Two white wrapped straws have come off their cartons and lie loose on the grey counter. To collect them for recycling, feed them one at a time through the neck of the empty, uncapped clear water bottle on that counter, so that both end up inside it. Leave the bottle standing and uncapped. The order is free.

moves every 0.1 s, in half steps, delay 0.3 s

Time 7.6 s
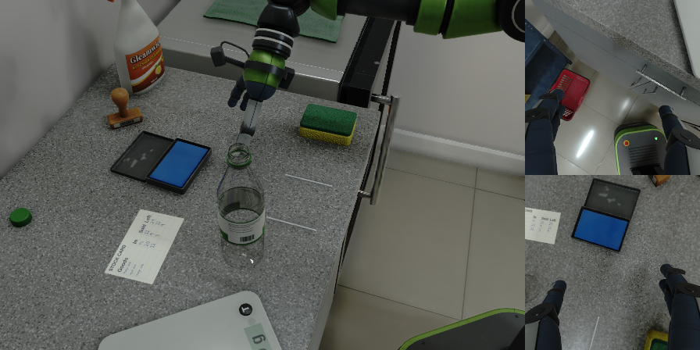C546 R491648422465593495498504600126t500425646i512574647m488574647e594588422 L535648272459591495488500599126t500575645i512426647m488426647e632588305

R502498500 L502498500
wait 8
R504498500t500501500i500499500m500499500
R510494498500504498500t500509500i500491500m500491500
R518490492500508494500t500512500i500488500m500488500
R536480483498514488500t500511500i500489500m500489500
R551474477498520482500t500510499i500490499m500490499
R563480471498524478500t500511500i500489500m500489500
R569494466497526474500t500511500i500489500m500489500
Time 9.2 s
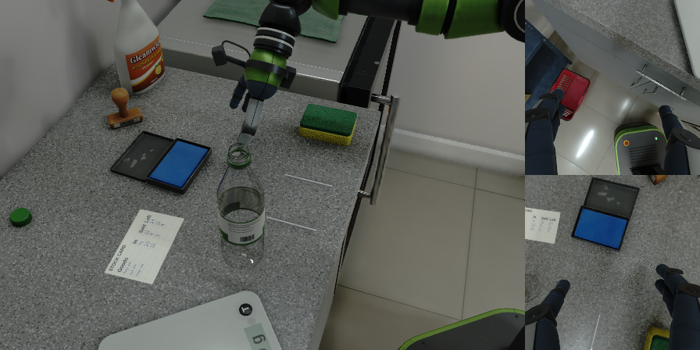C546 R492647421466594496500504600116t500433646i512565647m488565647e595588421 L535648273459591495488500599126t500575645i512426647m488426647e632588305

R567516466497526472500t500512500i500488500m500488500
R563534469495524472500t500511497i500489496m500489496
R553546473495522474500t500511493i500489492m500489492
R542548479496518478500t500513486i500487485m500487485
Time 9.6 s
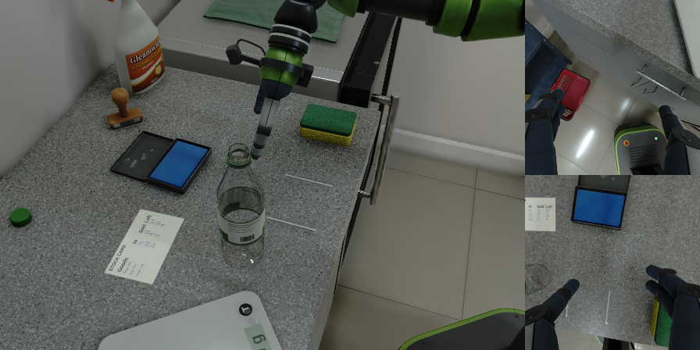C546 R502644416478597498514505599090t500446646i512553647m488553647e602589419 L535648272459591495488500599126t500575645i512426647m488426647e632588305

R530540485498512482500t500512486i500488487m500488487
R520528492498508488500t500511491i500489492m500489492
Rt500510496i500490497m500490497
R506504500500502498500t500510499i500489499m500489499
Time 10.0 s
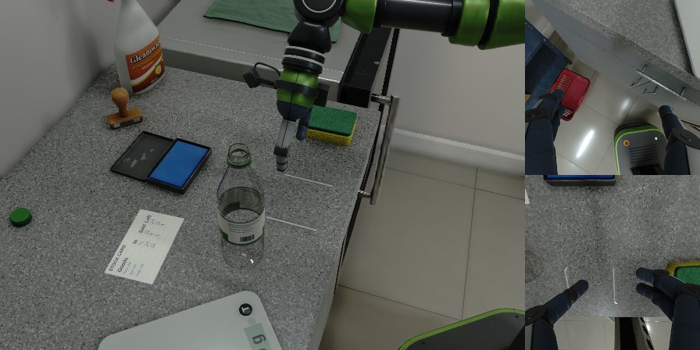C546 R512651411494600498529504596059t500461639i512537639m488537639e606589418 L535648272459591495488500599126t500575645i512426647m488426647e632588305

Ri500495500m500495500
Rt500505498i500497499m500497499
Rt500503500i500497500m500497500
Rt500503498i500497499m500497499
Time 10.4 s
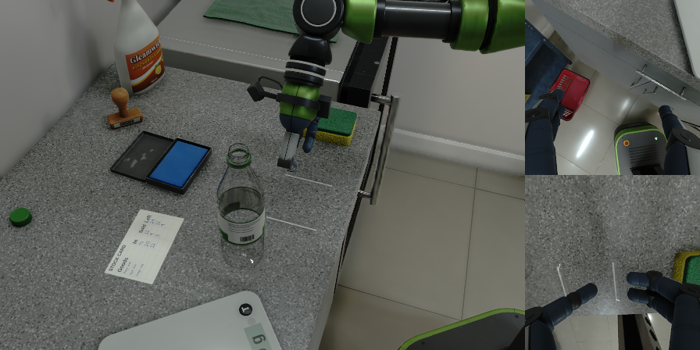C546 R514655410499600498532503595033t500474630i512524631m488524631e606589418 L535648272459591495488500599126t500575645i512426647m488426647e632588305

Rt500508496i500493497m500493497
Rt500501500i500499500m500499500
Rt500505498i500496499m500496499
Rt500499503i500500502m500500502
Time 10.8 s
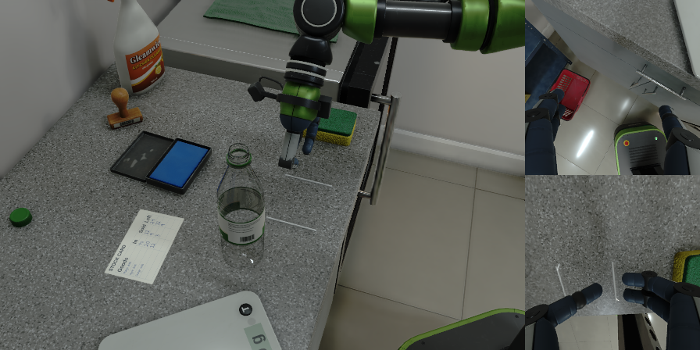C546 R515655410499600498532502595023t500480629i512519630m488519630e606589418 L535648272459591495488500599126t500575645i512426647m488426647e632588305

Rt500503500i500498500m500498500
Rt500498502i500501501m500501501
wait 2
R502508502
R502518504
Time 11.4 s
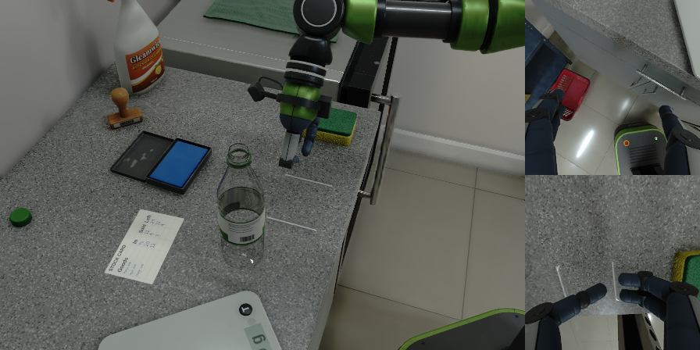C546 R515655410499600498532502595016t500483629i512516630m488516630e606589418 L535648272459591495488500599126t500575645i512426647m488426647e632588305

R500532504
R500540504
R500536502
R500526502
hold
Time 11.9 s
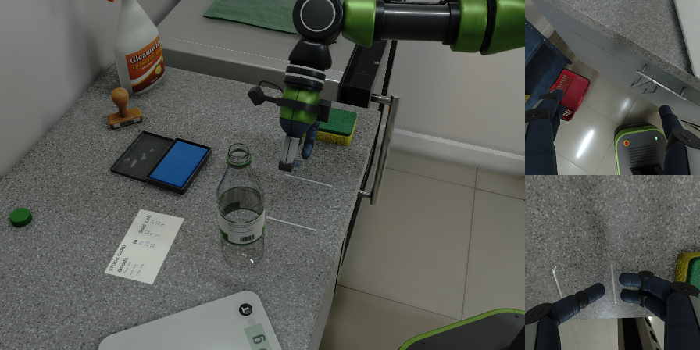C546 R514659411499600498532502595017t500482629i512516630m488516630e605589418 L535648272459591495488500599126t500575645i512426647m488426647e632588305

R502504500
R502500500
hold
hold
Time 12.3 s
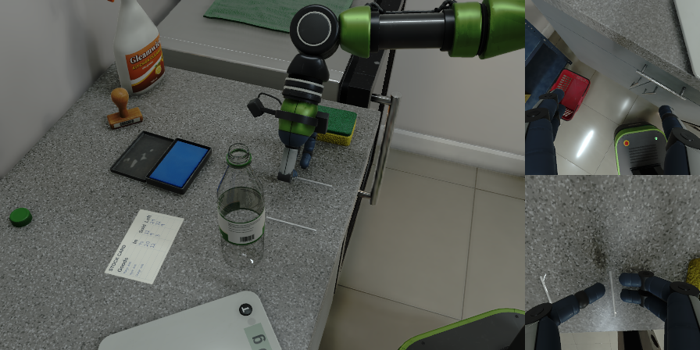C546 R514663411499600498532502595017t500482629i512516630m488516630e604589419 L535648272459591495488500599126t500575645i512426647m488426647e632588305

R502500500
R502504500498498498500
R502508500
R500510502
R502510502
R502510502
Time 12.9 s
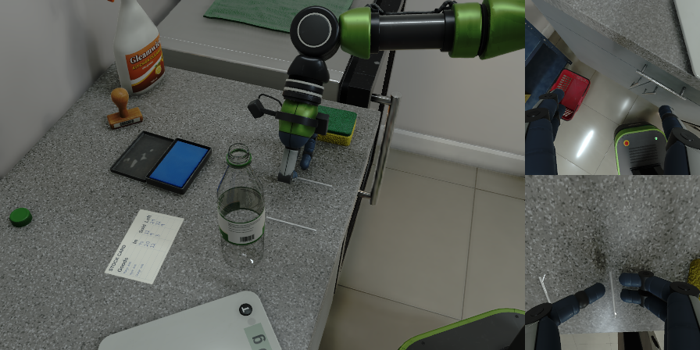C546 R514664411499600497532503595017t500482629i512516630m488516630e604589419 L535648272459591495488500599126t500575645i512426647m488426647e632588305

R502510500
R502510500
R502510500
R502498500
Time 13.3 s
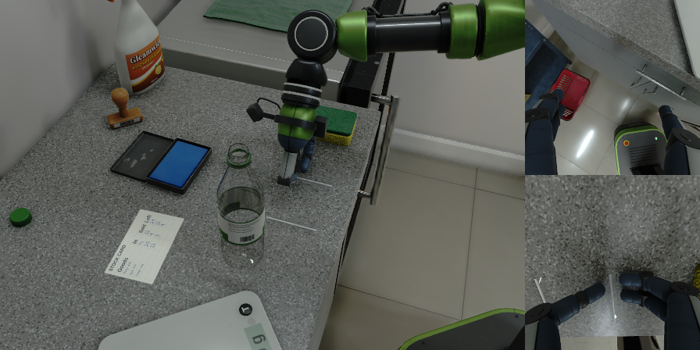C546 R514666411500600497531503595017t500482629i512516630m488516630e603589419 L535648272459591495488500599126t500575645i512426647m488426647e632588305

Ri500500501
Rt500499502
hold
hold
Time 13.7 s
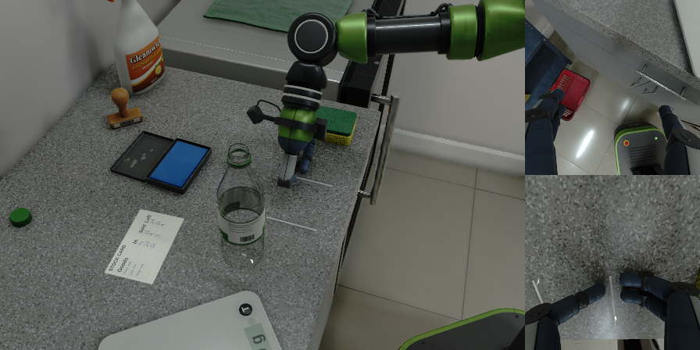C546 R514666411500600497531503595017t500483628i512517630m488516630e603589419 L536648272459591495488500599126t500575645i512426647m488426647e632588305

hold
Rt500505500i500495500m500495500
hold
Rt500505500i500495500
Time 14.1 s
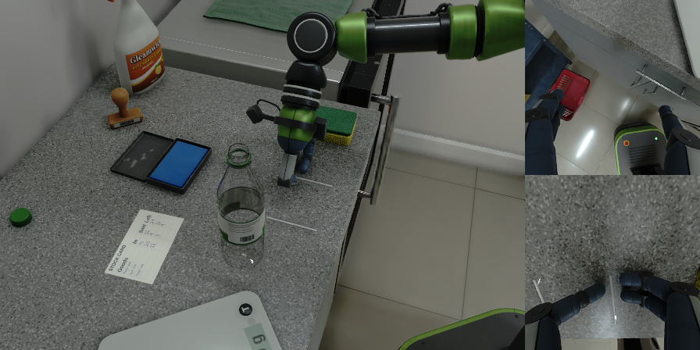C546 R514666411500600497531503595017t500483630i512517631m488517630e603589419 L535648272459591495488500599126t500575645i512426647m488426647e632588305

Rt500505500i500495500m500495500
Rt500505500i500495500m500495500
Rt500503500i500495499
Rt500501500i500499499m500499500
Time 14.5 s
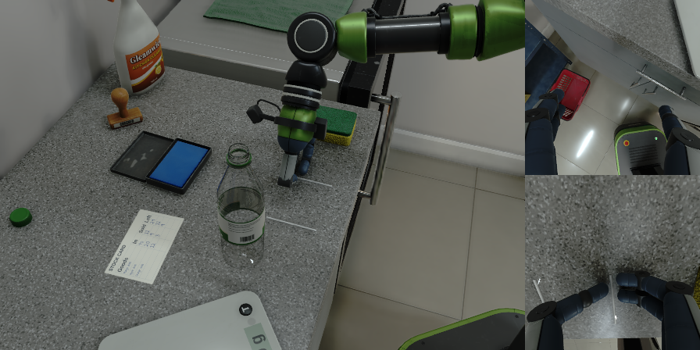C546 R514666411500600497531503595007t500488629i512512631m488512630e603589419 L535648272459591495488500599126t500575645i512426647m488426647e632588305

Rt500502498i500498498m500499499
Rt500503497i500497498m500498498
Rt500503498
Rt500503499
Rt500504499i500497499m500497499
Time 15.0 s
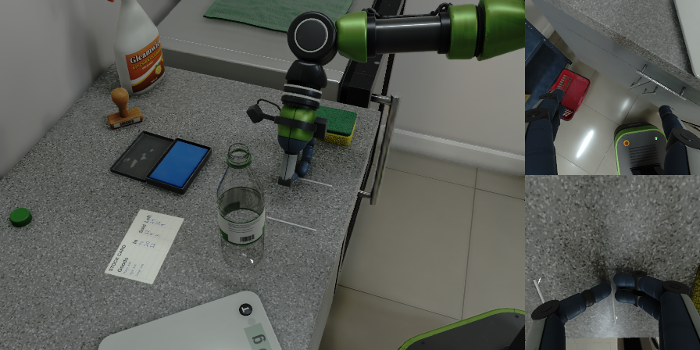C546 R514666411500600497531503595001t500491628i512509630m488509630e603589419 L535648272459591495488500599126t500575645i512426647m488426647e632588305

Rt500504498i500496498
R502500502
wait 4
R502494502
R502488500500500502500
R500478496500500506500
R496468490502498512500
R488450480505496522500
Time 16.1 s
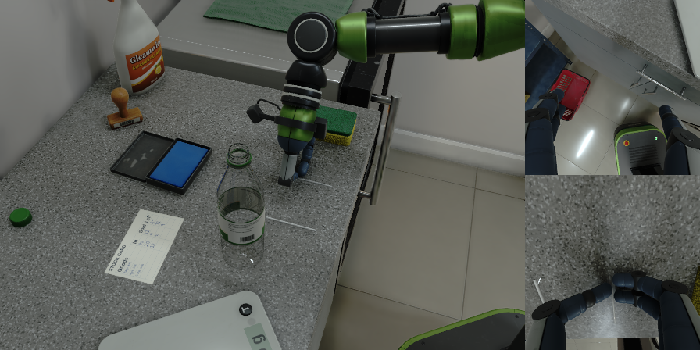C546 R514666411500600497531503595000t500491628i512508630m488508630e603589419 L535648272459591495488500599126t500575645i512426647m488426647e632588305

R481434470505494532500
R481422462505492538500
R479416460505490542500
R479414458505490542500
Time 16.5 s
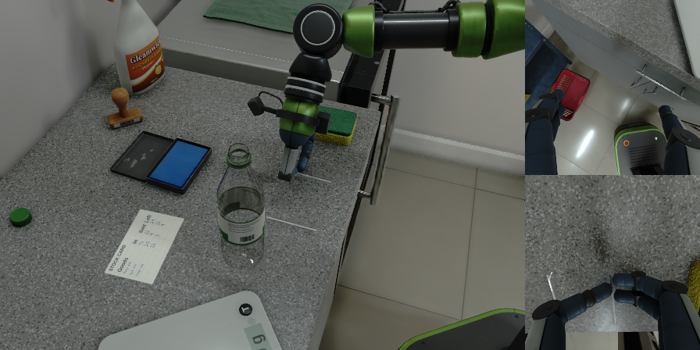C546 R513661409493600498530504595000t500491628i512508630m488508630e607589418 L535648273459591495488500599126t500575645i512426647m488426647e632588305

R477414459505490542500
R477414459505490542500
R477414461505492544500
R479412462505492544500
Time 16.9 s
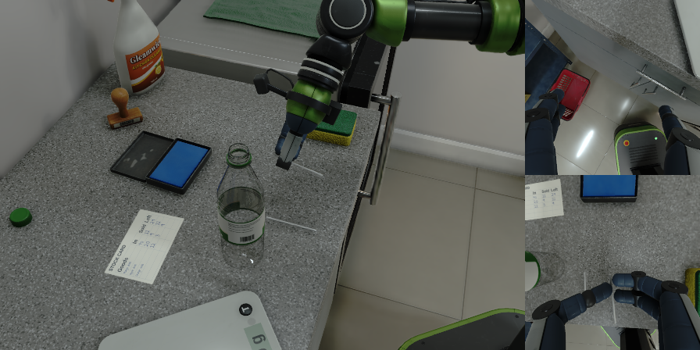C546 R509646402470595501524507597000t500491628i512508630m488508630e616589418 L535648272459591495488500599126t500575645i512426647m488426647e632588305

R481410462505492544500
R481406462505490542500
R483406464505492542500
R483404464505492542500
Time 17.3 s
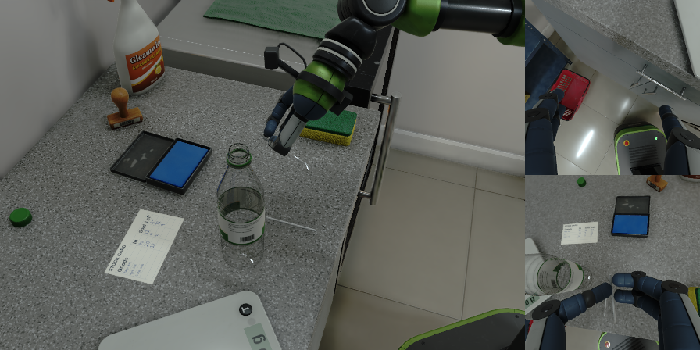C546 R504631395446584502516509598000t500491628i512508630m488508630e623588419 L535648272459591495488500599126t500575645i512426647m488426647e632588305

R485404464507492542500
R485404462507492544500
R485408460505492544500
R483416458505492544500
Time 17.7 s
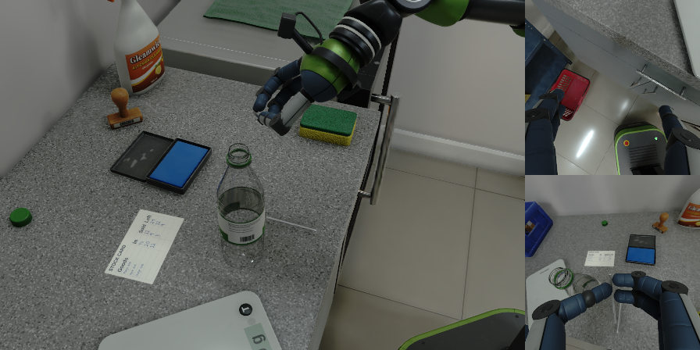C546 R499611388424565501508508599000t500491628i512508630m488508630e627587422 L535648272459591495488500599126t500575645i512426647m488426647e632588305

R481426454507492542500
R475444453507494540500
R473466453507496536500
R477486463507498528500
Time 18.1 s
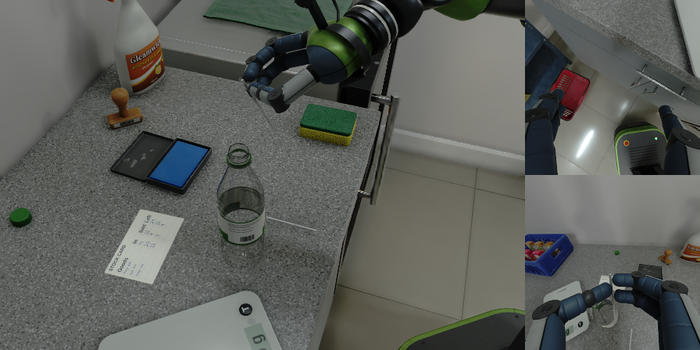C546 R496597381411546499502506600000t500491628i512508630m488508630e628587423 L535648272459591495488500599126t500575645i512426647m488426647e632588305

R483498474504498518500
R492500486
hold
hold
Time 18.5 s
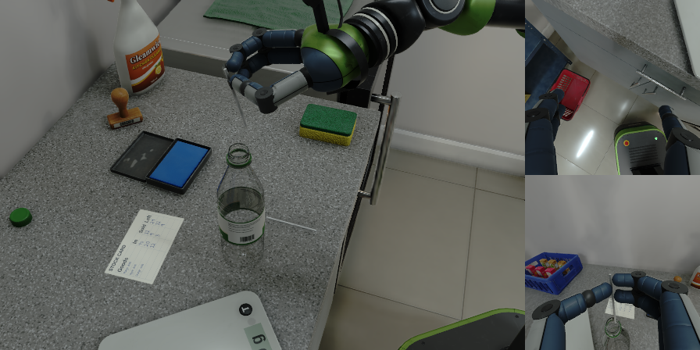C546 R491589373403525498499501600000t500491628i512508630m488508630e624588424 L535648272459591495488500599126t500575645i512426647m488426647e632588305

hold
R504508502500500504500
R508518502502500508500
R510534502502500512500
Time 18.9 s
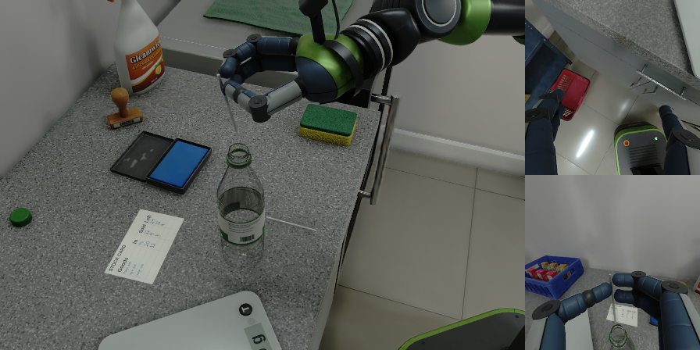C546 R490589371402522498498501600000t500491628i512508630m488508630e623588424 L535648272459591495488500599126t500575645i512426647m488426647e632588305

R512542500500500514500
R512548500500500514500
R510550502500500512500
R508550502502500508500
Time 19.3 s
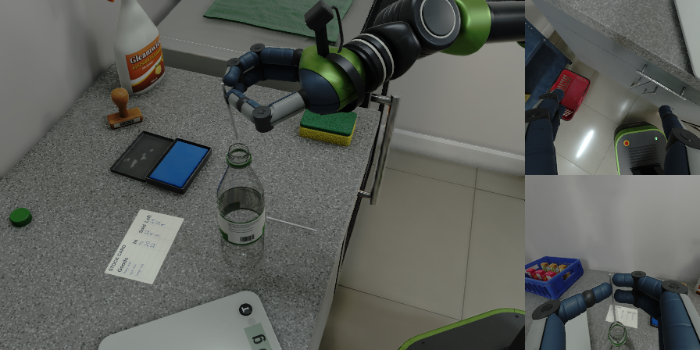C546 R491593371401517498498500600000t500491628i512508630m488508630e624588424 L535648272459591495488500599126t500575645i512426647m488426647e632588305

R508546502500500506500
R506536502500500504500
R504524502
R502512502
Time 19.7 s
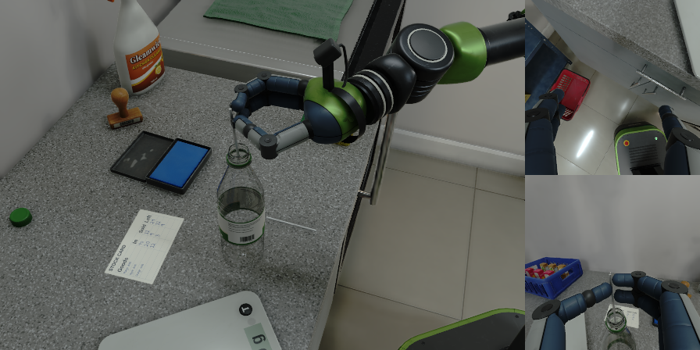C546 R492602371401510498498499600000t500491628i512508630m488508630e626587425 L535648272459591495488500599126t500575645i512426647m488426647e632588305

hold
hold
hold
Ri500497499
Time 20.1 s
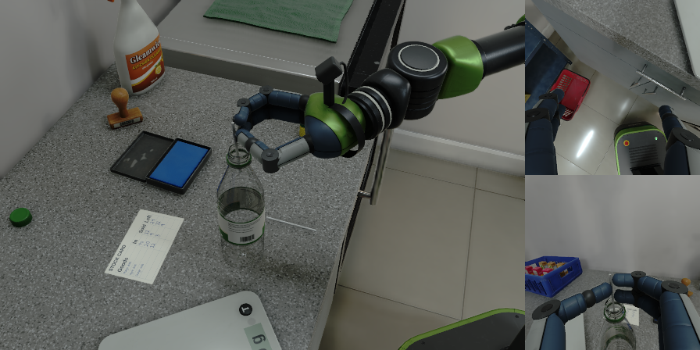C546 R492606371400509498498499600000t500491628i512508630m488508630e625587425 L535648272459591495488500599126t500575645i512426647m488426647e632588305

R502496500t500501500i500499500m500499500
Rt500499500i500501500m500501500
R504494502t500498500i500502500m500502500
R510496510498498496500t500496500i500504500m500504500
R518502520496496490500t500490500i500510500m500510500
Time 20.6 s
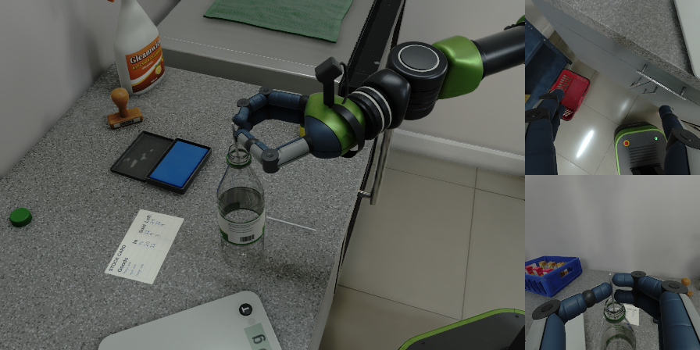C546 R492606371400509498498499600000t500491629i512508631m488508630e625587425 L535648272459591495488500599126t500575645i512426647m488426647e632588305

R529514529492494480500t500490501i500510500m500510500
R537530539491492472500
R541544539491492464500
R539554535493494462500
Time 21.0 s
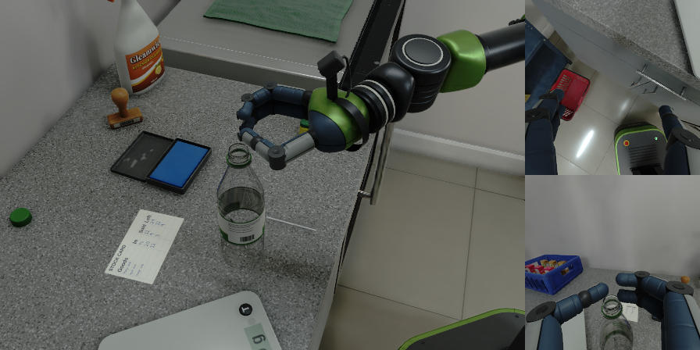C546 R495607374401514496496502600017t500483629i512516630m488516630e629587426 L535648272459591495488500599126t500575645i512426647m488426647e632588305

R533562529495494458500
R527566523497496458500
R520568522499496456500
R516568518501498456500
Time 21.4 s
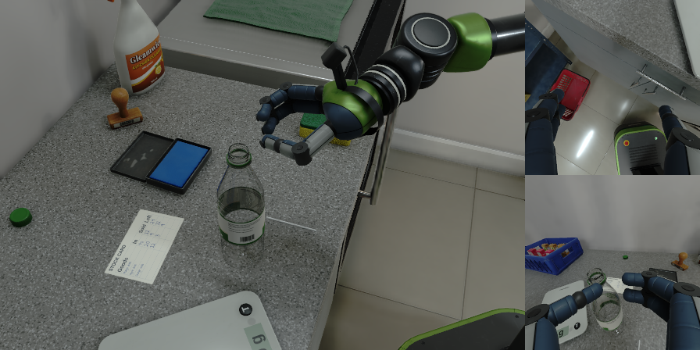C546 R501615379406533491493507599023t500479629i512520630m488520630e634586425 L535648272459591495488500599126t500575645i512426647m488426647e632588305

R512564516501498456500
R510562514501498458500
R506558514503498458500
R504554512503498456500
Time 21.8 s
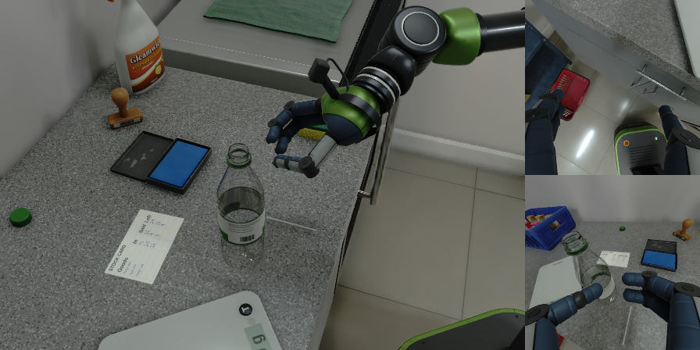C546 R505627382418557488493510599024t500479629i512520630m488520630e634586423 L535648272459591495488500599126t500575645i512426647m488426647e632588305

R502548510505498456500
R500544510505498456500
R498542510505500456500
R498540510505500456500
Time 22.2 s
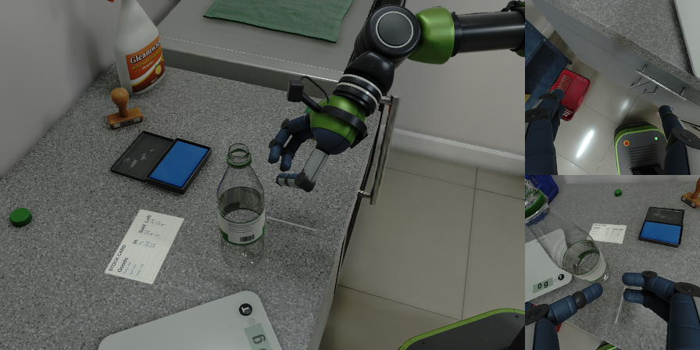C546 R506638385436576488494510599024t500479629i512520630m488520630e627587420 L535648272459591495488500599126t500575645i512426647m488426647e632588305

R498538508507500458500
R496536506507498458500
R496536506507498458500
R496534504507500458500
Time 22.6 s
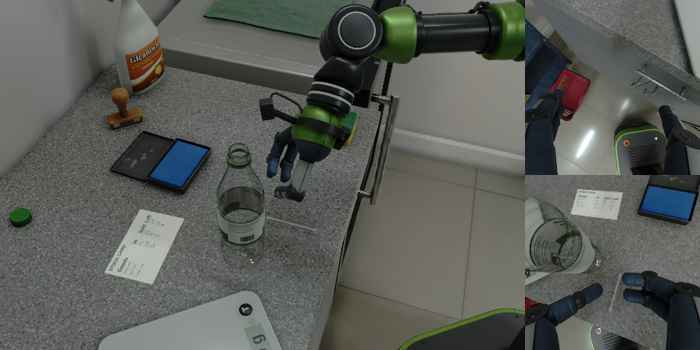C546 R506647386459591491496508600024t500479629i512520630m488520630e615589419 L535648272459591495488500599126t500575645i512426647m488426647e632588305

R498534504507500460500
R500530502505500466500
R502522502503500474500
R504514502502500484500
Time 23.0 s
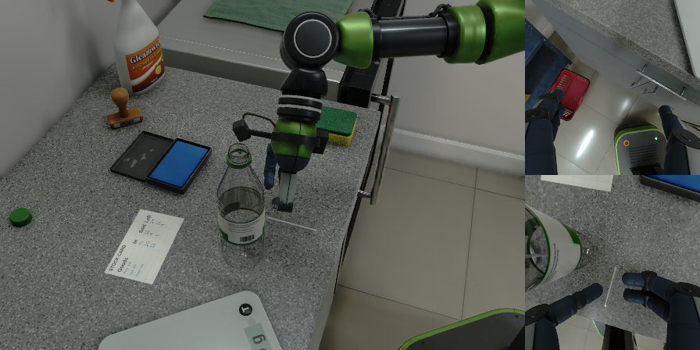C546 R506654387484599495497505600024t500479629i512520630m488520630e602589417 L535648272459591495488500599126t500575645i512426647m488426647e632588305

R504506500502500492500
hold
R502498500
hold
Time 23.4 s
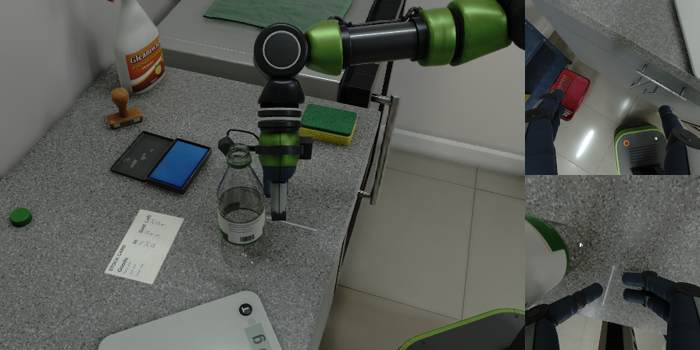C546 R506658387499600497498503600024t500479629i512520630m488520630e592587416 L535648272459591495488500599126t500575645i512426647m488426647e632588305

hold
R500512502
R500524502
R502536502500500498500
R502536500
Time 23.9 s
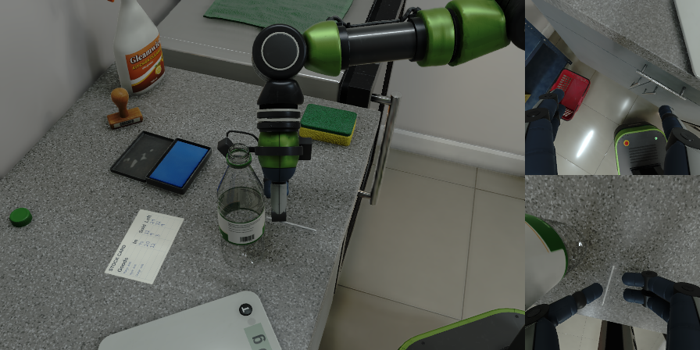C546 R506658387500600497498503600024t500479629i512520630m488520630e591587416 L535648272459591495488500599126t500575645i512426647m488426647e632588305

R502530500
R502520500
R502510502
hold
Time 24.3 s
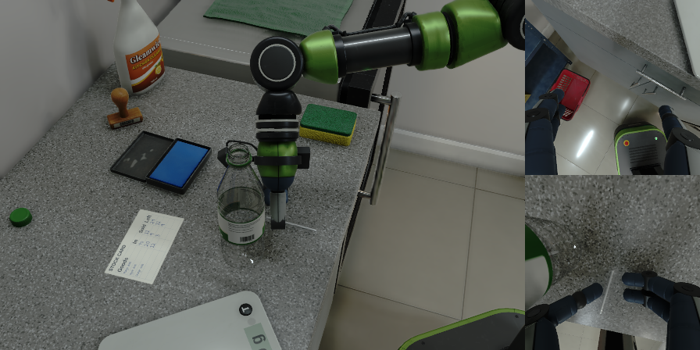C546 R506663388501600497498503600024t500479629i512520630m488520630e589587416 L535648272459591495488500599126t500575645i512426647m488426647e632588305

hold
hold
R502500500t500505500i500495500m500495500
hold
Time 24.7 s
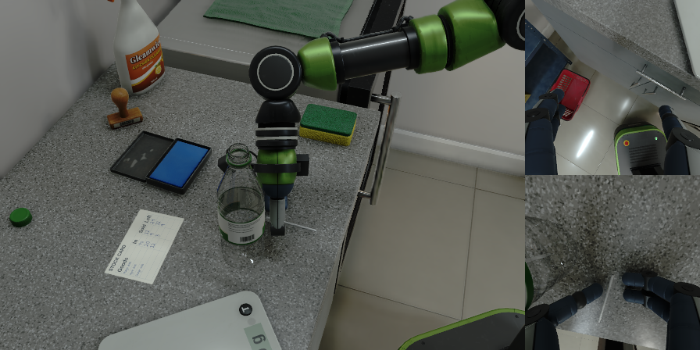C546 R506666388501600497498503600024t500479629i512520630m488520630e588587416 L535648272459591495488500599126t500575645i512426647m488426647e632588305

Rt500505500i500495500m500495500
Rt500505500i500495500m500495500
Rt500505500i500495500m500495500
Rt500505500i500495500m500495500
Rt500499500i500500499m500495500
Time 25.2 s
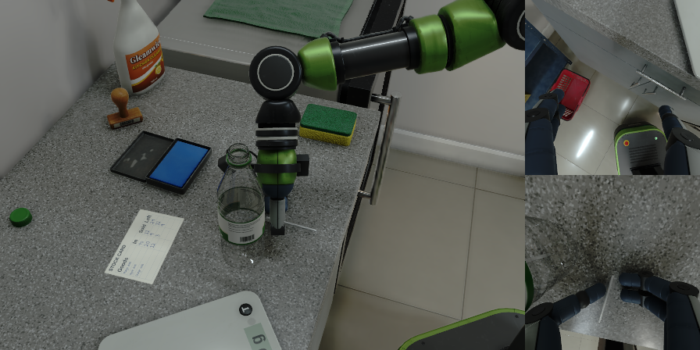C546 R506666388501600497498503600015t500484629i512516631m488516630e588587416 L535648272459591495488500599126t500575645i512426647m488426647e632588305

Ri500500499m500495500
Rm500495500
Rt500500501m500498500
Rt500502499i500498499m500500499
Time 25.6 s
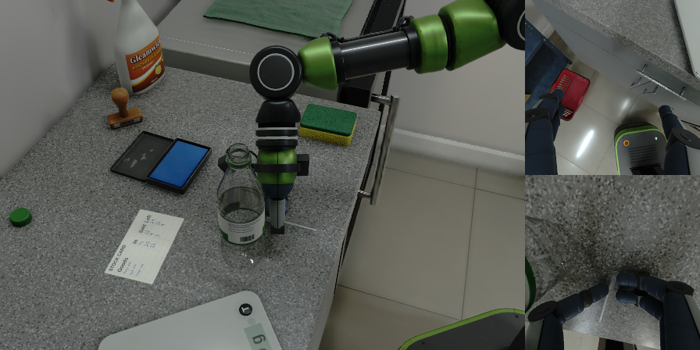C546 R506666387501600497498503600008t500487630i512513631m488509631e588587416 L535648272459591495488500599126t500575645i512426647m488426647e632588305

Rt500504499i500497499m500500499
Rt500504498
Rt500504498i500496499m500499499
Rt500504498i500496498m500498499
Rt500505498i500495498
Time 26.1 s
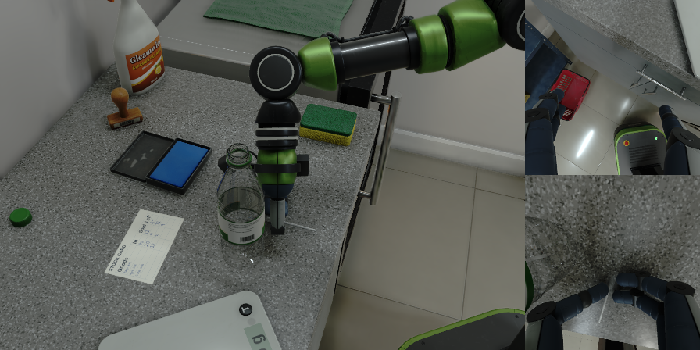C546 R506666387501600497498503600006t500487629i512513631m488507630e588587416 L535648272459591495488500599126t500575645i512426647m488426647e632588305

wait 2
R502498502t500502499i500498499
Rt500499500i500501500m500501500
Rt500498500i500502500m500502500
Rt500496501i500504501m500503500
Rt500495500i500505500m500504500
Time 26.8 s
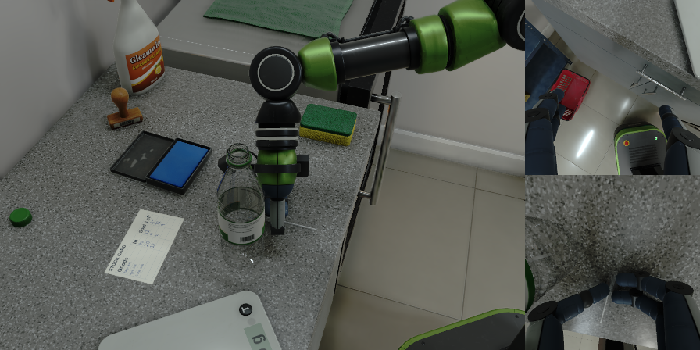C546 R506666387501600497498503600003t500488628i512512630m488506629e588587416 L535648272459591495488500599126t500575645i512426647m488426647e632588305

Rt500493500i500507500m500512501
Ri500505500m500511501
Rm500509501
Rt500498501
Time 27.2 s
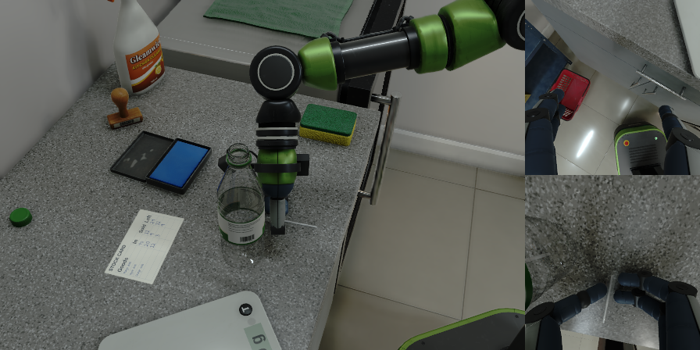C546 R506666388501600497498503600014t500483629i512517631m488511629e588587416 L535648273459591495488500599126t500575645i512426647m488426647e632588305

Rt500504501i500495500m500496501
hold
Rt500505500i500495500m500495500
Rt500505500i500495500m500494500
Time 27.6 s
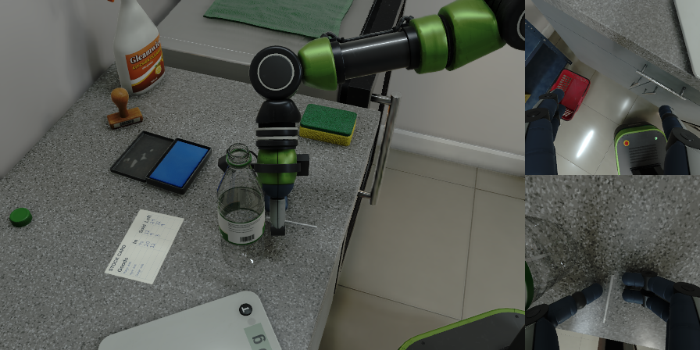C546 R506666388501600497498503600022t500480630i512519631m488519631e588587416 L535648272459591495488500599126t500575645i512426647m488426647e632588305

Rt500505500i500495500m500494500
Rt500505500i500495500m500495500
Rt500505500i500495500m500494500
Rt500505500i500495500m500494500
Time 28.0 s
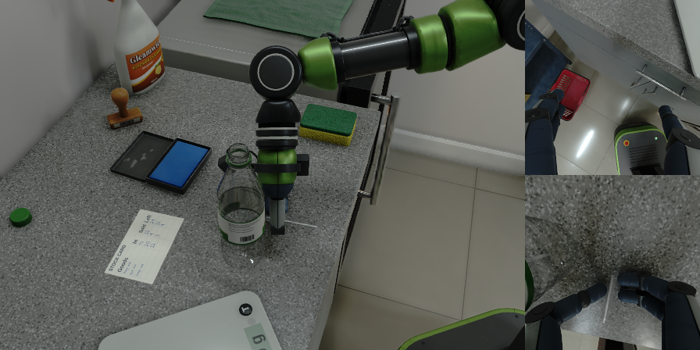C546 R506666388501600497498503600011t500485630i512514631m488512631e588587416 L535648272459591495488500599126t500575645i512426647m488426647e632588305

Rt500501499i500499499m500499499
R502500500t500502498i500498498m500498498
Rt500503497m500497497
Rt500504498i500496498m500496498
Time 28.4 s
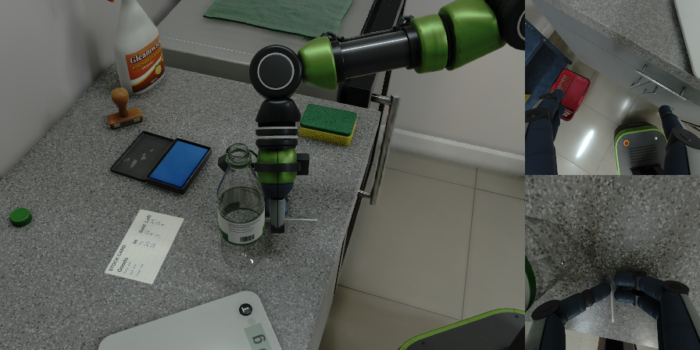C546 R506666388501600497498503600002t500490630i512510632m488508632e588587416 L535648273459591495488500599126t500575645i512426647m488426647e632588305

Rt500504498
Rt500505498m500495498
Ri500496498
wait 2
R502494502
R502486502500500502500
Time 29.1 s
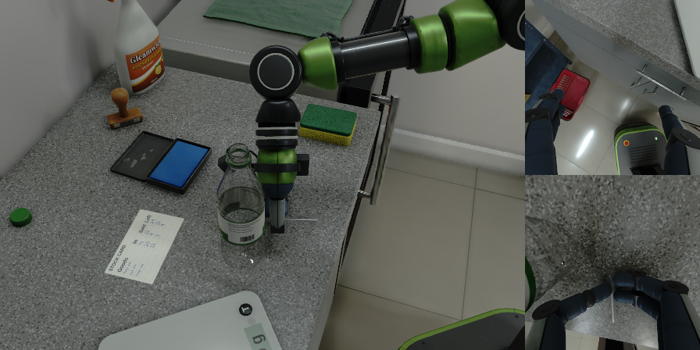C546 R506666388501600497498503600000t500491629i512509631m488508631e588587416 L535648272459591495488500599126t500575645i512426647m488426647e632588305

R502478500500500506500
R504470498498498512500
R506454498496498522500
R508436496497498532500
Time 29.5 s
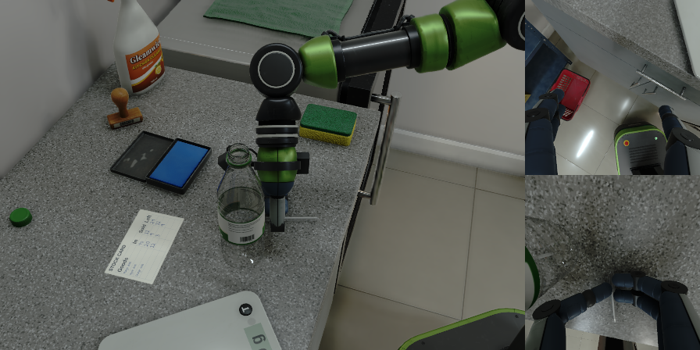C546 R506665388500600497498503600000t500491629i512508630m488508631e589587416 L535648272459591495488500599126t500575645i512426647m488426647e632588305

R508422496497496538500
R506416492495496542500
R504414492495496542500
R500416490495496542500
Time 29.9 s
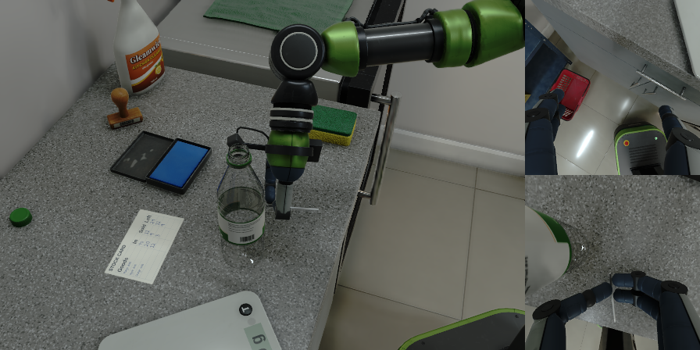C546 R507656387486599496496504600000t500491629i512508630m488508631e597588417 L535648272459591495488500599126t500575645i512426647m488426647e632588305

R496414490497496542500
R492414488497498544500
R492412488497498544500
R490412486495498544500
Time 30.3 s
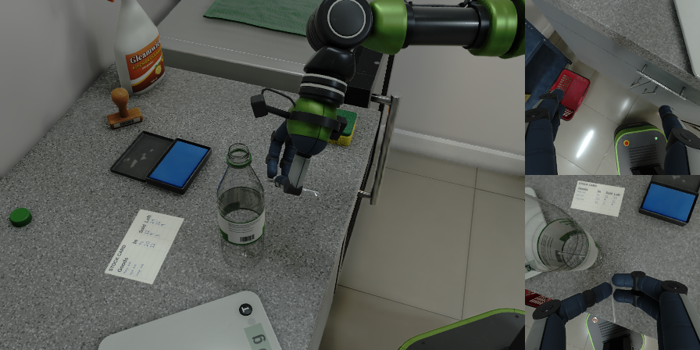C546 R506641385461592493493505600000t500491629i512508630m488508631e611589418 L535648272459591495488500599126t500575645i512426647m488426647e632588305

R490408486495498542500
R488408486497498542500t500505497i500497499m500495497
R486406484497498542500
R486406482497498542500
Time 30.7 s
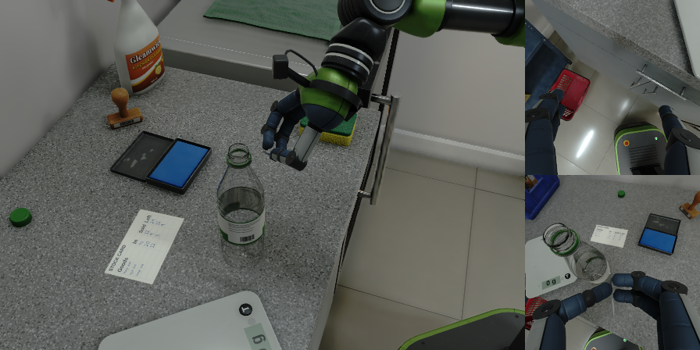C546 R504625383438578490490505599000t500491629i512508630m488508631e620588420 L535648272459591495488500599126t500575645i512426647m488426647e632588305

R486406480495498542500
R484408478495498542500
R479416474497498544500
R473424473497500544500
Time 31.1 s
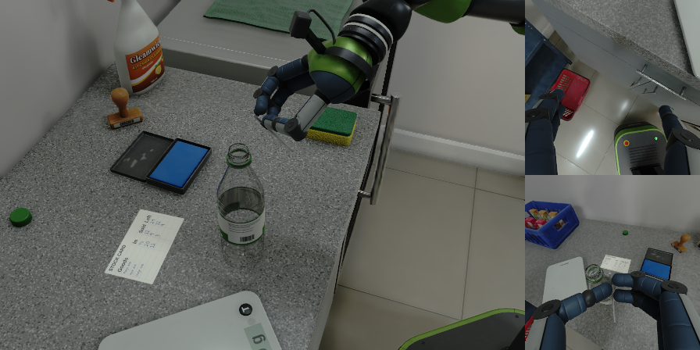C546 R500607380421560488488504599000t500491629i512508630m488508631e626588421 L535648272459591495488500599126t500575645i512426647m488426647e632588305

R469446471499500540500
R465466473501502536500
R469486477503502526500
R478496483502502518500
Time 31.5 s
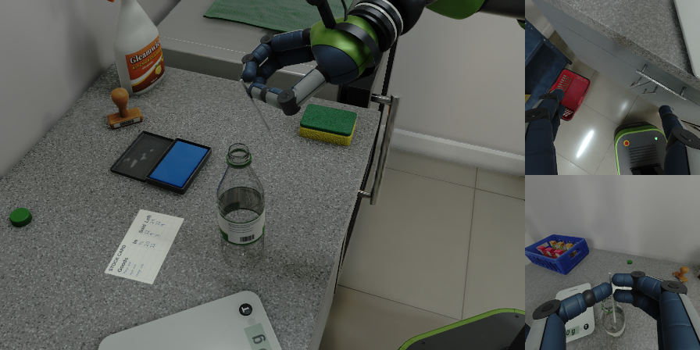C546 R496592375408536486486502599000t500491629i512508630m488508631e627587423 L535648272459591495488500599126t500575645i512426647m488426647e632588305

R488500490
hold
hold
hold
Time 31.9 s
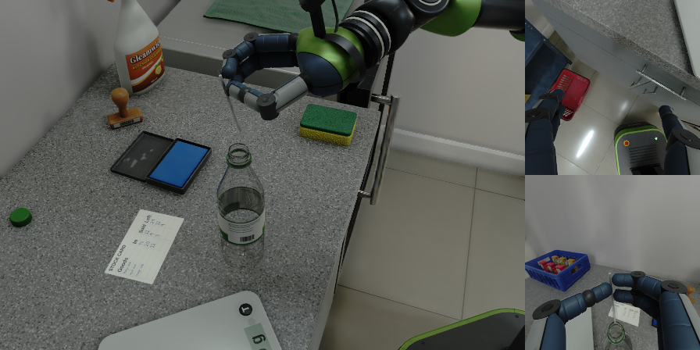C546 R490589371403522488487499599000t500491629i512508630m488508631e623588423 L535648272459591495488500599126t500575645i512426647m488426647e632588305

hold
R504508502498500504500
R508518502498500508500
R512532502498500512500
R512540502498500514500
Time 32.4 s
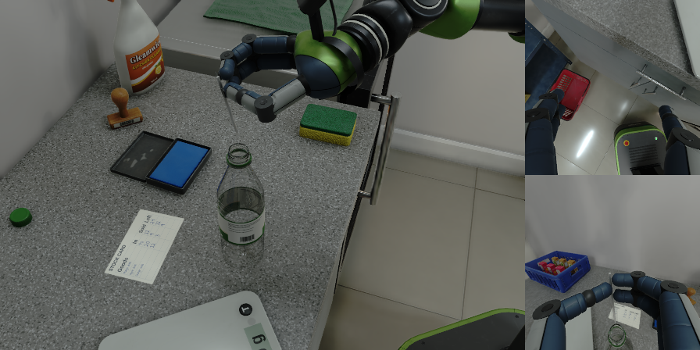C546 R490590371403521488487499599000t500491629i512508630m488508631e623588422 L535648272459591495488500599126t500575645i512426647m488426647e632588305

R512546504498500514500
R510548504498500512500
R508548504498500508500
R508546502498500506500
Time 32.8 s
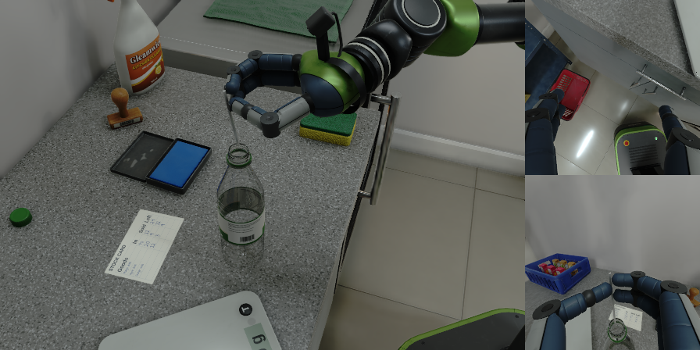C546 R491595371402514488487499599000t500491629i512508630m488508631e625588423 L535648272459591495488500599126t500575645i512426647m488426647e632588305

R506536502
R504524502
R502512502
hold
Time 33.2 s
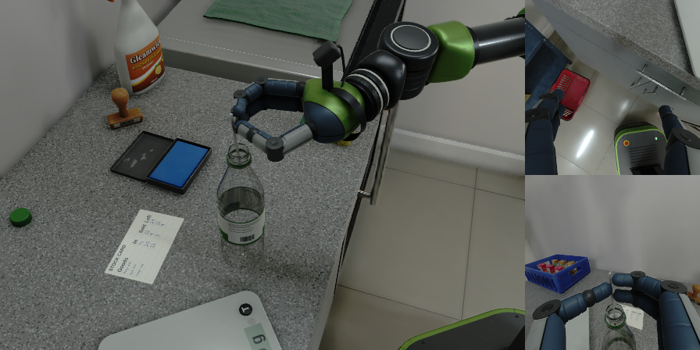C546 R492604371401509487487499599000t500491629i512508630m488508631e626587424 L535648272459591495488500599126t500575645i512426647m488426647e632588305

hold
hold
R502498500t500504498i500498500m500496498
R502496500t500501499i500499500m500499499
R502494500t500499500i500501500m500501500
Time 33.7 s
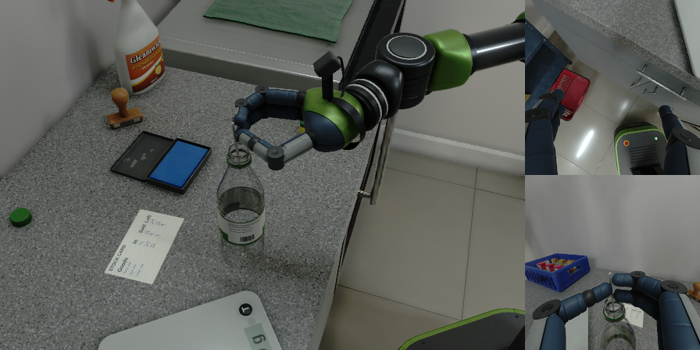C546 R493606371401509487487499599000t500491629i512508630m488508631e626587424 L535648272459591495488500599126t500575645i512426647m488426647e632588305

R504492502t500498500i500502500m500502500
R504484502t500496500i500504500m500504500
R508476502502500496500t500491500i500509500m500510500
R516466502502500486500t500483500i500515499m500515499
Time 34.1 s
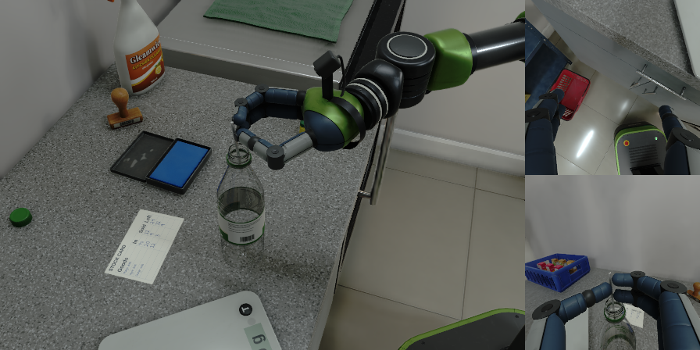C546 R493606371401509487487499599000t500491629i512508631m488508631e626587424 L535648272459591495488500599126t500575645i512426647m488426647e632588305

R526462501503500476500t500480502i500518501m500521501
R540460505503500468500t500484502i500517501
R552464509505500464500
R562468513505500462500
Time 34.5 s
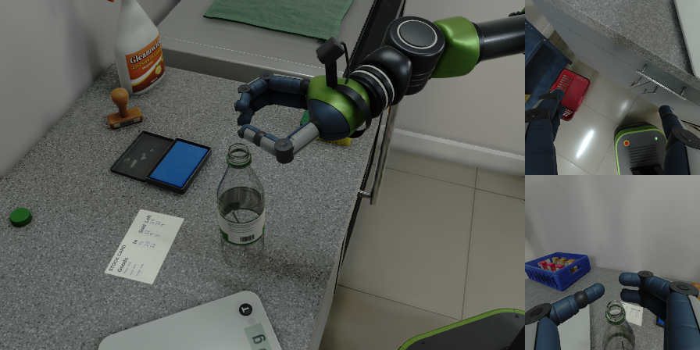C546 R494602371402514487487499599024t500478629i512519630m488519631e628587424 L535648272459591495488500599126t500575645i512426647m488426647e632588305

R568474512505502464500
R566480512503502468500
R562486511503502474500
R548490509502500482500
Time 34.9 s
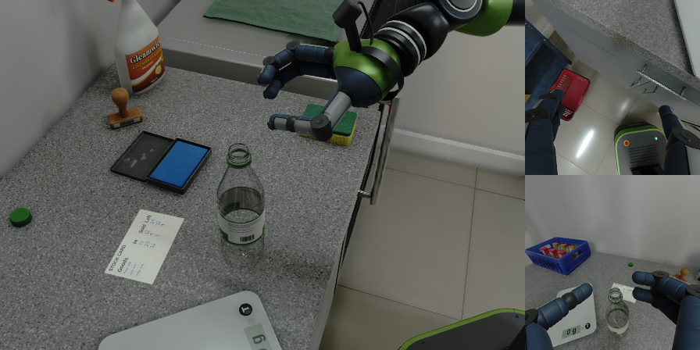C546 R505595372408538488487499599049t500466631i512533632m488532632e634585427 L535648272459591495488500599126t500575645i512426647m488426647e632588305

R534492505502500490500
R518496502500500494500
hold
hold
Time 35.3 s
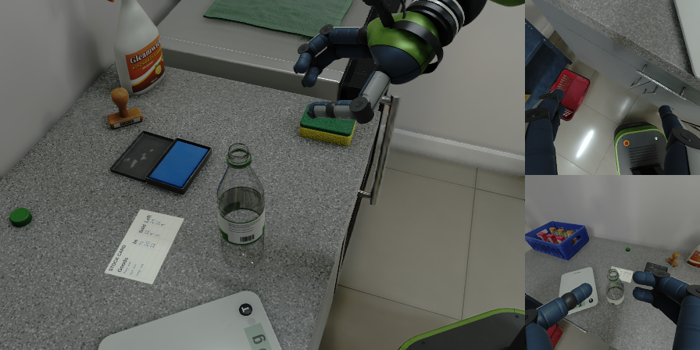C546 R514594374413549489487499599050t500466631i512533632m488533632e638584429 L535648272459591495488500599126t500575645i512426647m488426647e632588305

hold
hold
R502498502
hold
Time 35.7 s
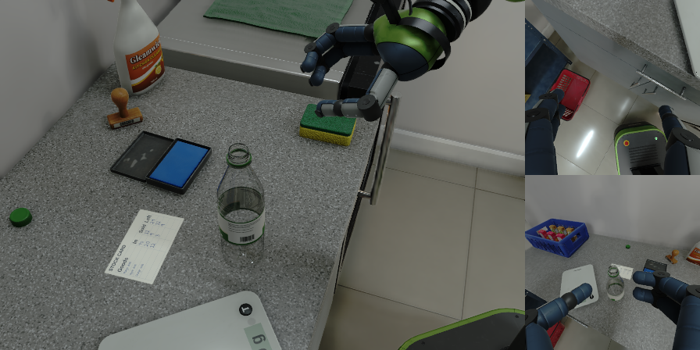C546 R515593374414550489487499599050t500466631i512533632m488533632e638584430 L535648272459591495488500599126t500575645i512426647m488426647e632588305

hold
hold
hold
hold
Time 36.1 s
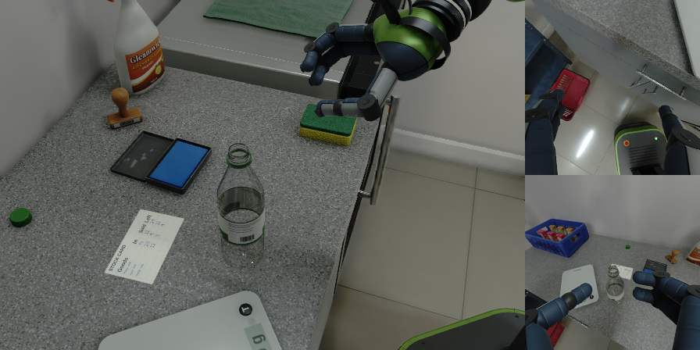C546 R515593374414550489487499599050t500466631i512533632m488533632e638584430 L535648272459591495488500599126t500575645i512426647m488426647e632588305

hold
hold
hold
hold
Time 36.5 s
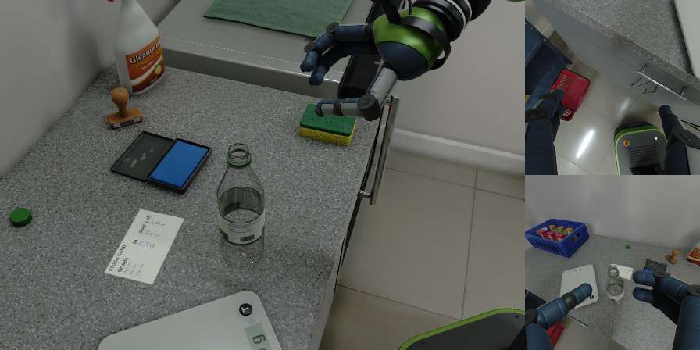C546 R515593374414550489487499599050t500466631i512533632m488533632e638584430 L535648272459591495488500599126t500575645i512426647m488426647e632588305

done
